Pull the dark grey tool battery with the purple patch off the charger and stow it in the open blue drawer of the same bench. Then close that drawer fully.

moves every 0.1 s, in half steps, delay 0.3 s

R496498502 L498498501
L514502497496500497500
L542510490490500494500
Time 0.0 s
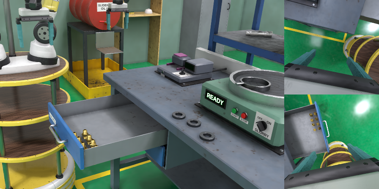C523 R396586578500600500414500450110e323501623 L470597743500600500414500450110e397500702

L570518484483500489500
L593524479477500487500
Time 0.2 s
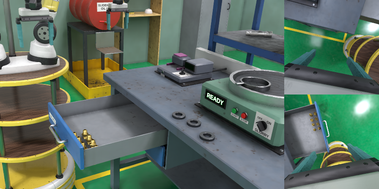C523 R396586578500600500414500450110e323501623 L471597742501600499414500450110e398500703

L603526476476500483500
L607526476476500483500
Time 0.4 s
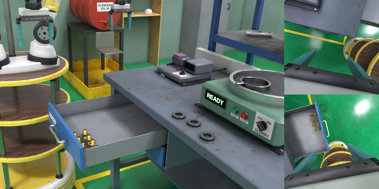C523 R396586578500600500414500450110e323501623 L479599741504600493414500450110e404502704

L607524476476498483500
L607526476475498482500
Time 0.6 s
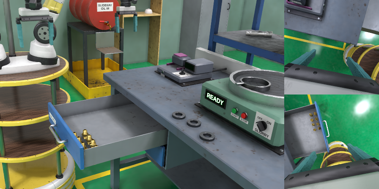C523 R397586578500600500414500450110e323501623 L490602738509598484414500450110e413506706

L606524474475500482500
L606524474475500482500
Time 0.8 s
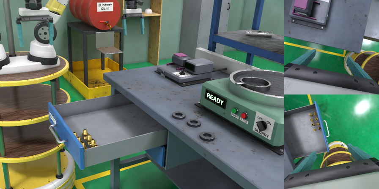C523 R396586578500600500414500450110e322501623 L505606735516595473414500449110e421511709

R497500499 L607524476475498482500
L607522476473498482500
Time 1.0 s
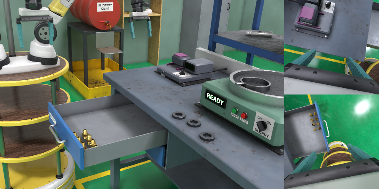C523 R396586578500600500414500450110e322501623 L517609732521591464414501449110e428517713

L607522476473500482500
L605522477475498482500
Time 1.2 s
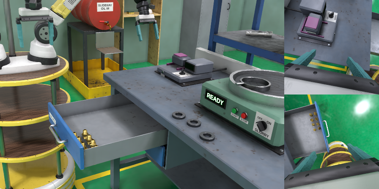C523 R396586578500600500414500450110e322501623 L526611730526587458414501449110e436524717

L602520479476498483500
L595518480478498484500
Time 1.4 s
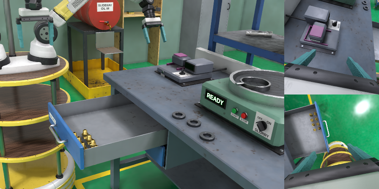C523 R396586578500600500414500450110e323501623 L538614727530581450414501449110e443533721

L581516483481498485500
L561510487485498488500
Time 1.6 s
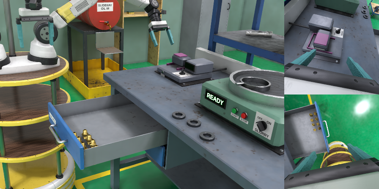C523 R396586578500600500414500450110e322501623 L552617724536573441414501449110e449544725

L537504492489500492500
hold
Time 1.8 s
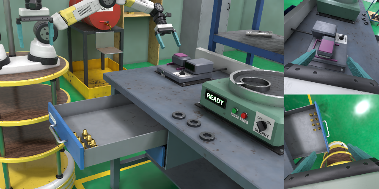C523 R397586578500600500414500450110e322501623 L560619722539567437414501448110e454554728

hold
hold
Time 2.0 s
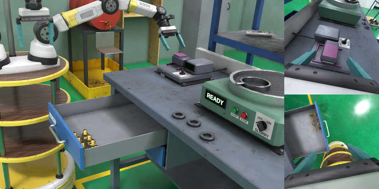C523 R396586578500600500414500450110e322501623 L563619721540564435414501448110e457562729

hold
L498498501
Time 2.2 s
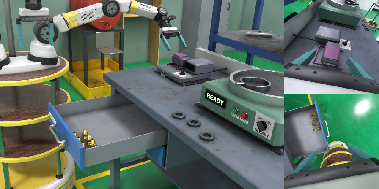C523 R396586578500600500414500450110e322501623 L563619721541564435414502448110e457562729

L499502498
L503518489
L510536477
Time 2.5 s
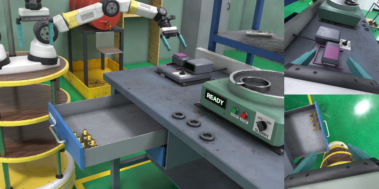C523 R396586578500600500414500450110e322501623 L564619722541564435414502448110e457562729

L519550463500498500500
L525554458
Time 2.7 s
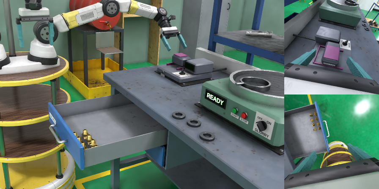C523 R396586578500600500414500450110e322501623 L564620721541564435414502448110e457563729

L524546459
R496498502 L518534466
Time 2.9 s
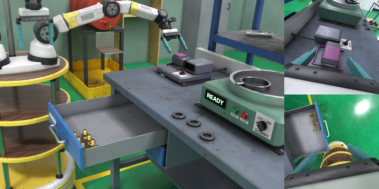C523 R396586578500600500414500450110e323501623 L566627717541564435415502448110e459566727

L511522474
L507514483
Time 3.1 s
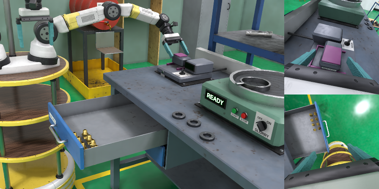C523 R397586578500600500414500450110e322501623 L569631713541564435415501448110e461570725

L501506493
hold
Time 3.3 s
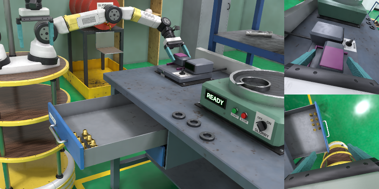C523 R396586578500600500414500450110e322501623 L571635709541564435415502448110e462573724

hold
hold
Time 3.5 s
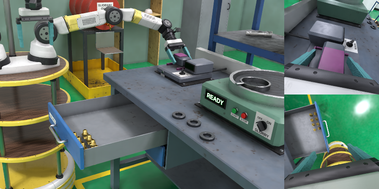C523 R396586578500600500414500450110e322501623 L572636708541564435415502448110e463574723

hold
hold
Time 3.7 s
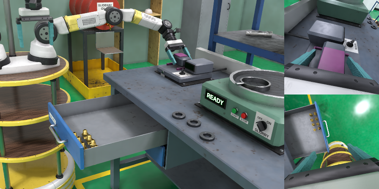C523 R396586578500600500414500450110e322501623 L572636708541564435415502448110e463573723

L496496500
L494494501
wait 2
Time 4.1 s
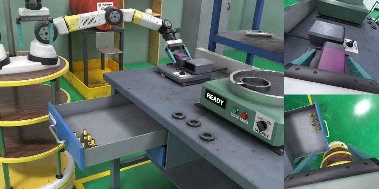C523 R396586578500600500414500450110e322501623 L572636708541564435415502448110e462573723

hold
L496498502500500500460
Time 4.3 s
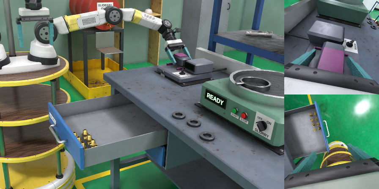C523 R396586578500600500414500450110e322501623 L571636708541564435415502448110e462572723

L496498502500500500460
L496498500500500500460
hold
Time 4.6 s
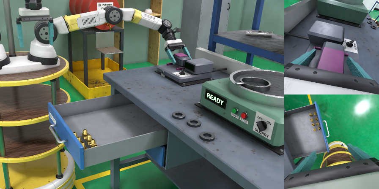C523 R396586578500600500414500450110e322501623 L571636708541564435415502448110e462572723

L497496499500500500460
L498496501500500500490
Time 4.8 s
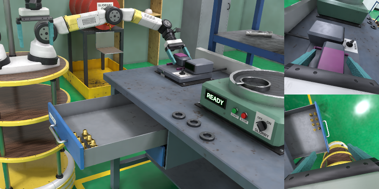C523 R396586578500600500414500450110e322501623 L571636708541564435415502448077e462572723

L498496501502500499490
L498496501502500499490
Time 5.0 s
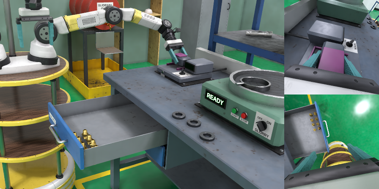C523 R396586578500600500414500450110e322501623 L571636708541564435415501448072e462573723

L498490501
L496474500
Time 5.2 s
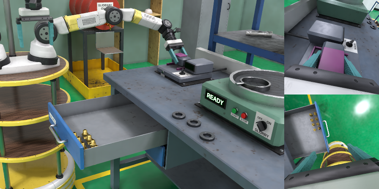C523 R396586578500600500414500450110e322501623 L571636708541564435415501448072e462573723

L491452496
L479434490498502501500
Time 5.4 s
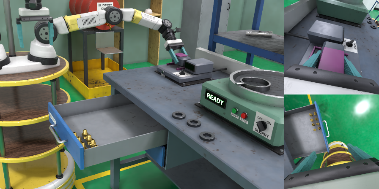C523 R397586578500600500414500450110e322501623 L571635708541565435415501448072e462573723

L468430485
L460440480498504501500
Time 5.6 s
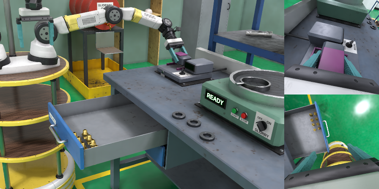C523 R396586578500600500414500450110e322501623 L571630707541565436415502448072e462569723

L463458481
L479480490
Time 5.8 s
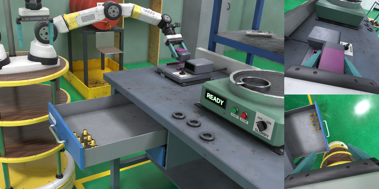C523 R396586578500600500414500450110e322501623 L568625706540565435414501448072e459561722

L493492499
hold
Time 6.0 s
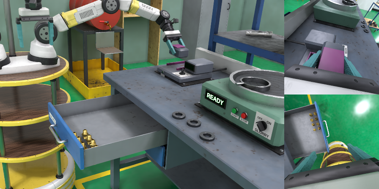C523 R396586578500600500414500450110e322501623 L564620703539564434414500449072e457554721

hold
R495510503498496496460 L478496480
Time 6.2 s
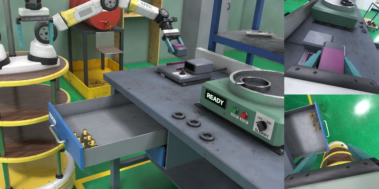C523 R397586578500600500414500450110e322501623 L564620703539564434414500450072e456553721

R493524504498490492460 L456498455
R489536506498486488460 L437500436
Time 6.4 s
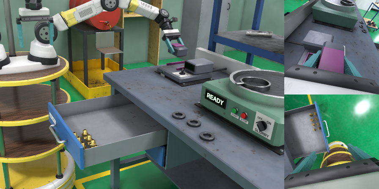C523 R397586578500600500414500449110e322501623 L563620703539564434414500450072e456553721

R489544506497482486500 L428502427
R490550507494478485500 L426504421
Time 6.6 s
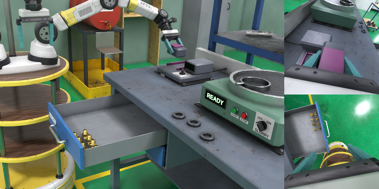C523 R396589578502600499416502446110e321500624 L560620699539564434414500449072e453547719

R491556509495476482460 L426504421
R490558512495476482460 L423504421
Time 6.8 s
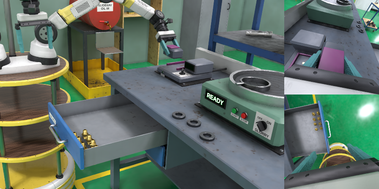C523 R395594579508600499419505441087e318500624 L552621690539564434414501449072e449538717

R488560511495474482460 L422504419e467454467
R489560510494474480470 L424504418
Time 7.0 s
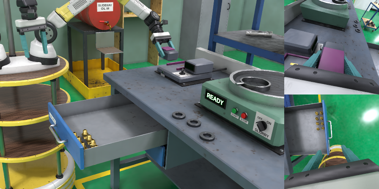C523 R394602580516599498427510432038e316499625 L543622680539564434414501449072e444531714

R488558508494476480500 L424504418
R488558511495476482500 L423504421
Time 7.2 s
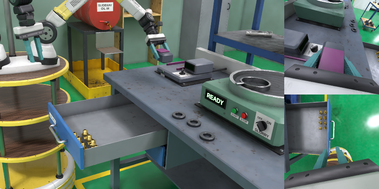C523 R393609581522597498435513425000e314499625 L534623670539564434414501449072e440525711

R489558513495474482500 L423504421
R490558512495474482500 L424504418498502501500
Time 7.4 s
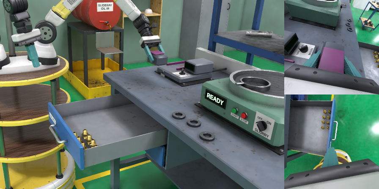C523 R393613582528596498441515420000e313499624 L528624664539564434414501449072e436521708

R489558510495476482500 L424504418
R488560511495476482500 L424504418
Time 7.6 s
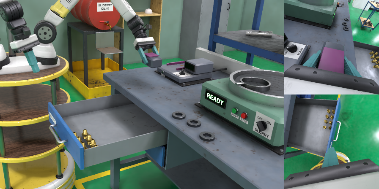C523 R392622583536593500453518414000e312500622 L518625652539564434414500449072e432518706

R486560512494474480500 L424504418
R488558511494474480500 L424504418
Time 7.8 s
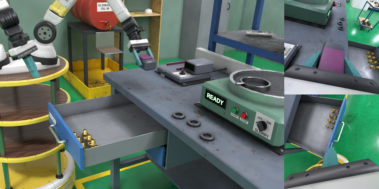C523 R391628584542591502462519410000e312501617 L510626643539564434414500450072e430515704

R488558511495474482500 L422504419
R487558514495474482500 L423504421
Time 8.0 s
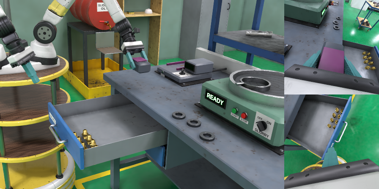C523 R390635585548588504472520406000e310505609 L502627634539564434414500450072e427513701

R489554513495474482500 L426506423
R491544509496480484500 L439510435
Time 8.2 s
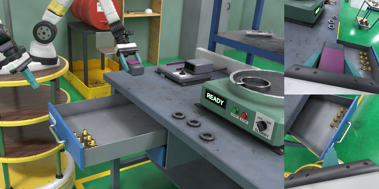C523 R389640586551586507480520404000e304511597 L496628627538564434414500450072e426512698

R493536508497484486500 L454512450
R494532510496486488500 L458514459e501502445
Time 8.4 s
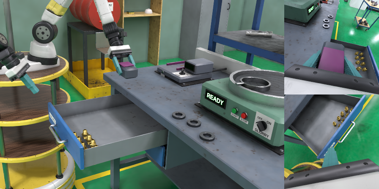C523 R388648588557582511493519402000e297520586 L486629617538564434413500450072e424510693

R496530509497486490500 L462520461e496502423
R497530508497486490500 L466530464e499508411
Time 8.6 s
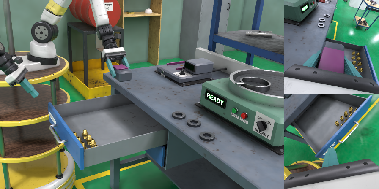C523 R387651588560579514499518402000e291528578 L482631612538564434413500450072e425510689

R499530507497486490500 L470538468e501516407
R500530509497486490500 L471540470e501522407
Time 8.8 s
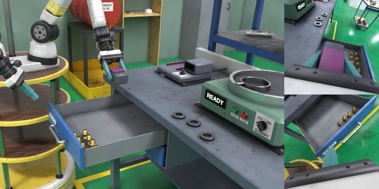C523 R387654589562577516503517402000e287535573 L479633608538564433413500450072e424510681

R501538511498482488500 L472560472e511540395
R505548513496478484500 L475586474e525566379
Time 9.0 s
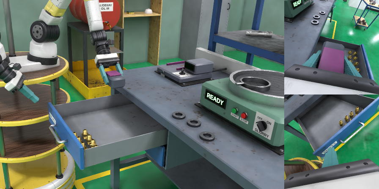C523 R387657590564575518509516402000e285541569 L476637605538564433413500450072e424512671

R510554515495476482500 L482602482e531588373
R514552518495476482500 L488606490e525602374
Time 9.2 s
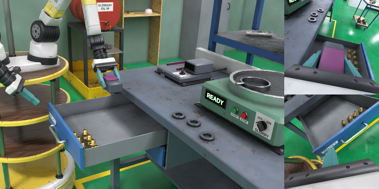C523 R387661591566572522516514402000e282549566 L473644601538564433413500450072e425516660

R516548519495476482500 L493608495e513614374
R517548516495476482500 L493606495e499624377
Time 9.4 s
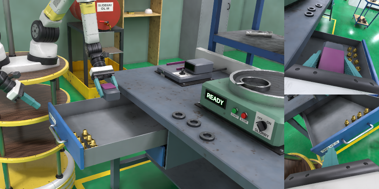C523 R389667592568568527526511404000e280560561 L471655599538564433413500450072e429525647

R516542514494478485500 L494594497e487618396
R514534513496482488500 L496580500e479606416
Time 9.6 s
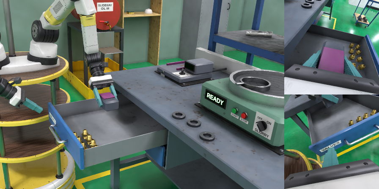C523 R391674594570563533538507408000e279570558 L470670598538564433413500450072e430538633

R511526512498486492500 L499558503e477586438
R506518508499492494500 L499542503e476564454
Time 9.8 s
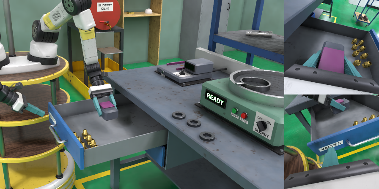C523 R393679596571560538545503411000e279579556 L470680597538564433413500450072e429551621

R503510505498496496500 L499526503e480544470
L496516502e484530479
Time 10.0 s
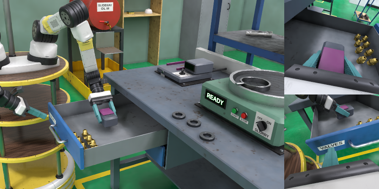C523 R394681597571558540549501413000e280584555 L470686597538564433413500450072e427561614

L499506503e490516489
R500498500
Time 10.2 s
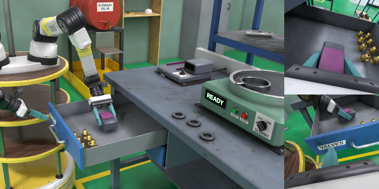C523 R394683597571557541551500414000e280587555 L470690597538564434413500450072e425566611

hold
hold
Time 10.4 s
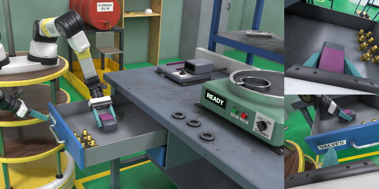C523 R394683597571557541550500414000e280587555 L470690597538564434413500450072e424568609

hold
hold
hold
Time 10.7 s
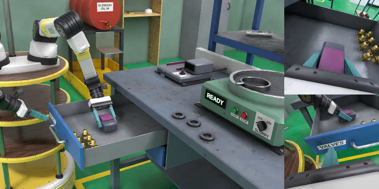C523 R394683597571557541550500414000e280587555 L470690597538564434413500450072e424568609

R499496503 L502498504
hold
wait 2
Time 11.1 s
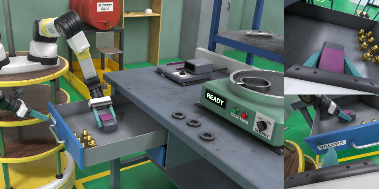C523 R394682597571557541550500414000e280586555 L470690597538564434413500450072e424568609

L498498501
L498502501
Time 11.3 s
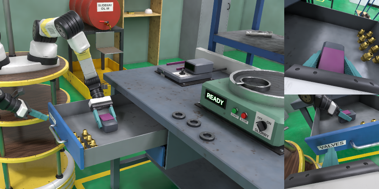C523 R394682597571557541550500414000e280586555 L470690597538564434413500450072e424568609

L498506501
L499496503
hold
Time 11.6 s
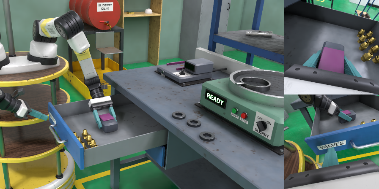C523 R394682597571557541550500414000e280586555 L470690597539564434414500450072e424568609

hold
hold
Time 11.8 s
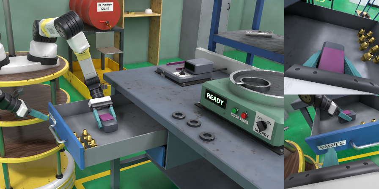C523 R394682597571557541550500414000e280586555 L470690598538564434414500450072e424568609

hold
hold
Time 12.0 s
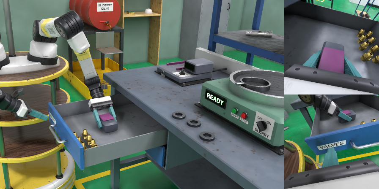C523 R394682597571557541550500414000e280586555 L470690598538564434413500450072e424568609

L500498500500500500538
hold
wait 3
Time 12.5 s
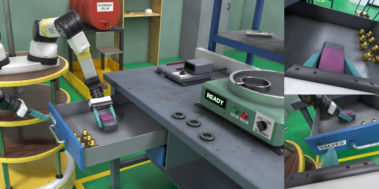C523 R394682597571557541550500414000e280586555 L470690597538564434413500450072e424568609

hold
L499500503
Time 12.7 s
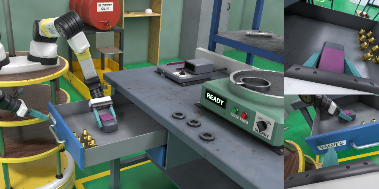C523 R394682597571557541550500414000e280586555 L470690597538564434413500450090e424568609

hold
L499494503
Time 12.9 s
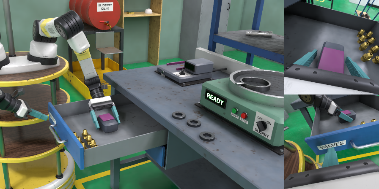C523 R394682597571557541550500414000e280586555 L470690597538564434413500450110e424568609

L498468501e483476498
L498438501e460456492
L500412504e455426505
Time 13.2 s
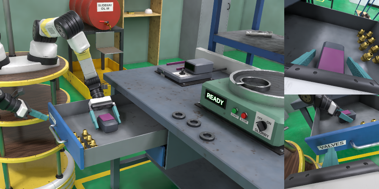C523 R394682597571557541550500414000e280586555 L470690597538564434413500450110e424568609

L502396508
L507392519
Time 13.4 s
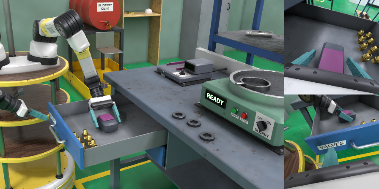C523 R394682597571557541550500414000e280586555 L470684597538564434413500450110e420563609

L512394532
L519402546
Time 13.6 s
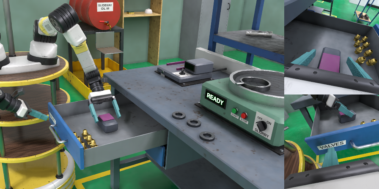C523 R394682597571557541550500414000e280586555 L470672598538564434413500450110e416552611

L524410560
L528420571
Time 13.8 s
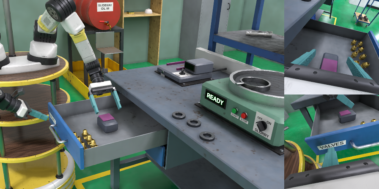C523 R394682597571557541550500414000e280586555 L471664600538564434413500450110e413541617

L531428578
L533432582
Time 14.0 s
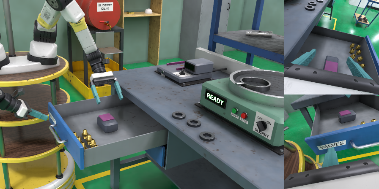C523 R394682597571557541550500414000e280586555 L474651607538564434413500450110e413532625

L530436579
L526444568
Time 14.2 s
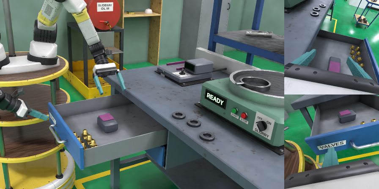C523 R394682597571557541550500414000e280586555 L477643616538564434414500450110e414525633

L520458552
L510478528
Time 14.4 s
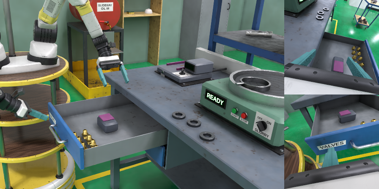C523 R394682597571557541550500414000e280586555 L480638622538564434413500450110e415519641

L503492510
hold
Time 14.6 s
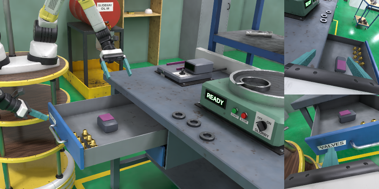C523 R394682597571557541550500414000e280586555 L483632629538564434413500450110e415516647

hold
R511498508
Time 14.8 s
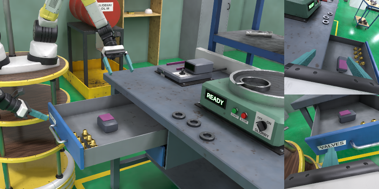C523 R394682597571557541550500414000e280586555 L483630631538564434413500450110e415515648

R521498514
R527500518
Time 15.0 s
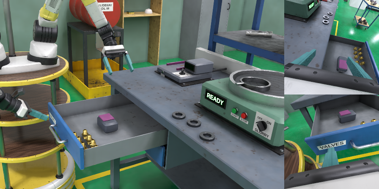C523 R394682597571557541550500414000e280586555 L484630631538564434413500450110e415515648

R531500520
R540498525
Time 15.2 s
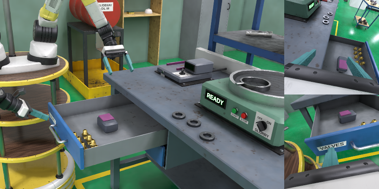C523 R397682599571557541550500414000e283587554 L484630631538564434413500450110e415515648

R553498533
R569498541
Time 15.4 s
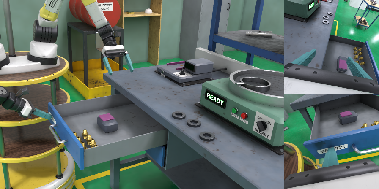C523 R399682600571557541550500414000e285588554 L483630631538564434413500450110e415515648

R578498547 L501500502
R588498553
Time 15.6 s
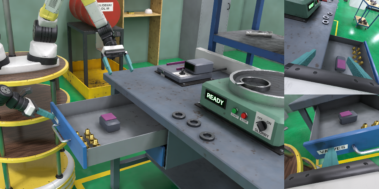C523 R406682604571558541550500414000e291589553 L483630631538564434413500450110e415515648

R597498558
R602498562
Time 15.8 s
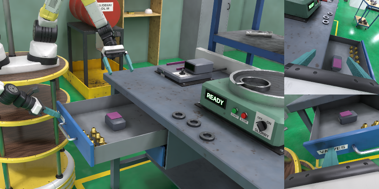C523 R415682609570558541550500414000e300590552 L483630631538564434413500450110e415515648

R602498562
R601498560
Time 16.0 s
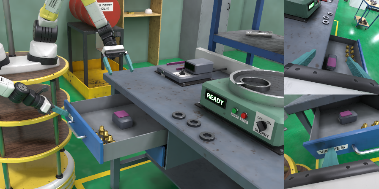C523 R425682615570558541550500414000e311592552 L484630631538564434413500450110e415515648

R601498560e607520528
R601496560
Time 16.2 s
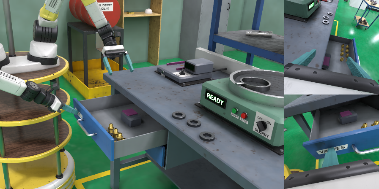C523 R433683619571558541550500414000e324593553 L484630631538564434413500450110e415515648

R599496561
R599496561
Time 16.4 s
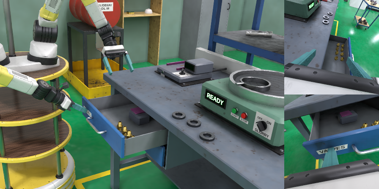C523 R444683626570558541550500414000e335595556 L484630631538564434413500450110e415515648

R599498561
R592498556
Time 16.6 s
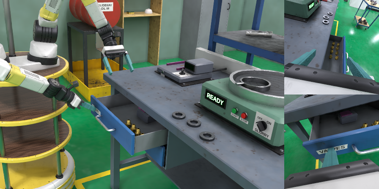C523 R454683632570558541550500414000e347595560 L484630631538564434413500450110e415515648

R582498550
R569498541
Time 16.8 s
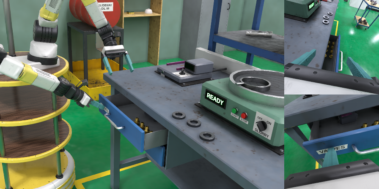C523 R467683639570558541550500414000e357595566 L484630631538564434413500450110e415515648

R557496536
R543496527
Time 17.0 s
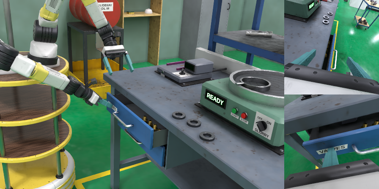C523 R474683643570558541550500414000e366595572 L484630631538564434413500450110e415515648

R533496521
R522496516
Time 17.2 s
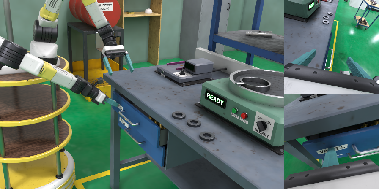C523 R481683648570558541550500414000e372595577 L484631631538564434413500450110e415515648

R514496511
hold
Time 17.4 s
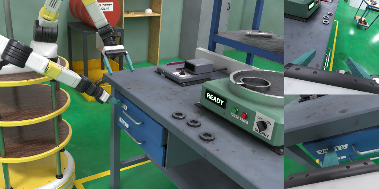C523 R485683650570558541550500414000e375595580 L484631631538564434413500450110e415515648

R505498504
hold
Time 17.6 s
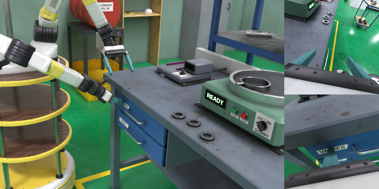C523 R485683650570558541550500414000e376595581 L484630631538564434413500450110e415515648

hold
R479488490499500498540e480502479
R453478475499500498540e456492458
R428470456500500500540e435480444
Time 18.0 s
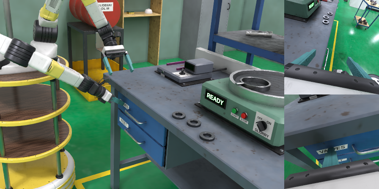C523 R485683650570558541550500414000e376595581 L484630631538564434413500450110e415515648

R417466453500500500540e425472442
R424470458500500500540 L496498502
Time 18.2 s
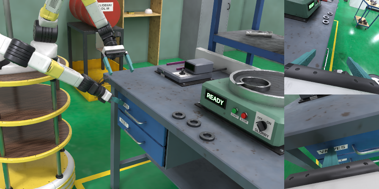C523 R481680648571558541550499414000e372594577 L484631631538564434413500450110e415515648

R441476469500500500540
R467486483500500500540
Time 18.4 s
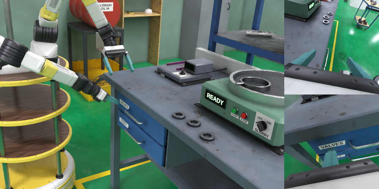C523 R475678644571558541550500414001e364591570 L484631631538564434413500450110e415515648

R488494495502498499540
R497498499500498500538 L498498501
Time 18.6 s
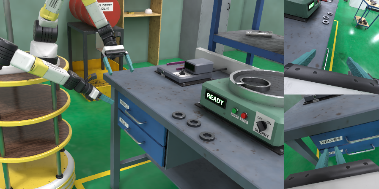C523 R466674639571558541550499413052e358588567 L484631631538564434413500450110e415515648

R497500499500500500500
R498498501
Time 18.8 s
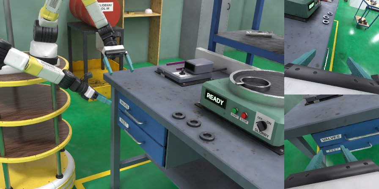C523 R464674638571557541550500414083e356588566 L484631631538564434413500450110e415516648

hold
hold
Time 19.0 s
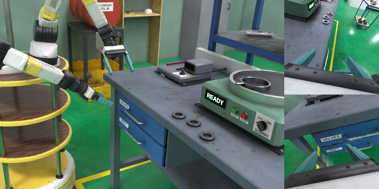C523 R464674638571558541551500414110e356588566 L484631631538564434413500450110e415516648

hold
hold
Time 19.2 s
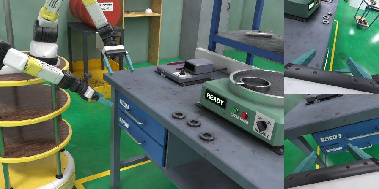C523 R464674638571557541550500414110e356588566 L484631631538564434413500450110e415516648

hold
hold
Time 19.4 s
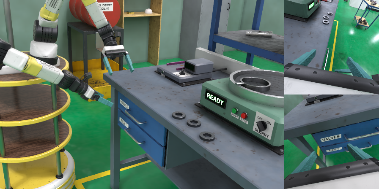C523 R465674638571557541550500414110e356588566 L484631631538564434413500450110e415515648

hold
hold
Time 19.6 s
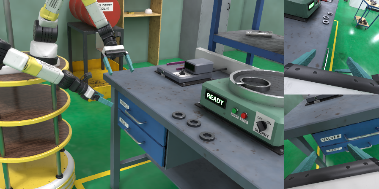C523 R465674638571557541550500414110e356588566 L484631631538564434413500450110e415515648

hold
hold
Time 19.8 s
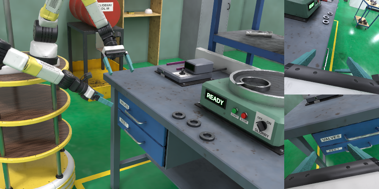C523 R465674638571557541550500414110e356588566 L484631631538564434413500450110e415515648

hold
hold
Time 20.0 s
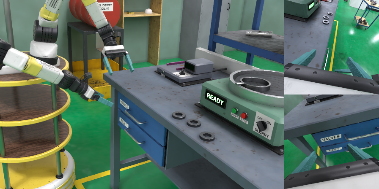C523 R465674638571557541550500414110e356588566 L484631631538564434413500450110e415515648

done
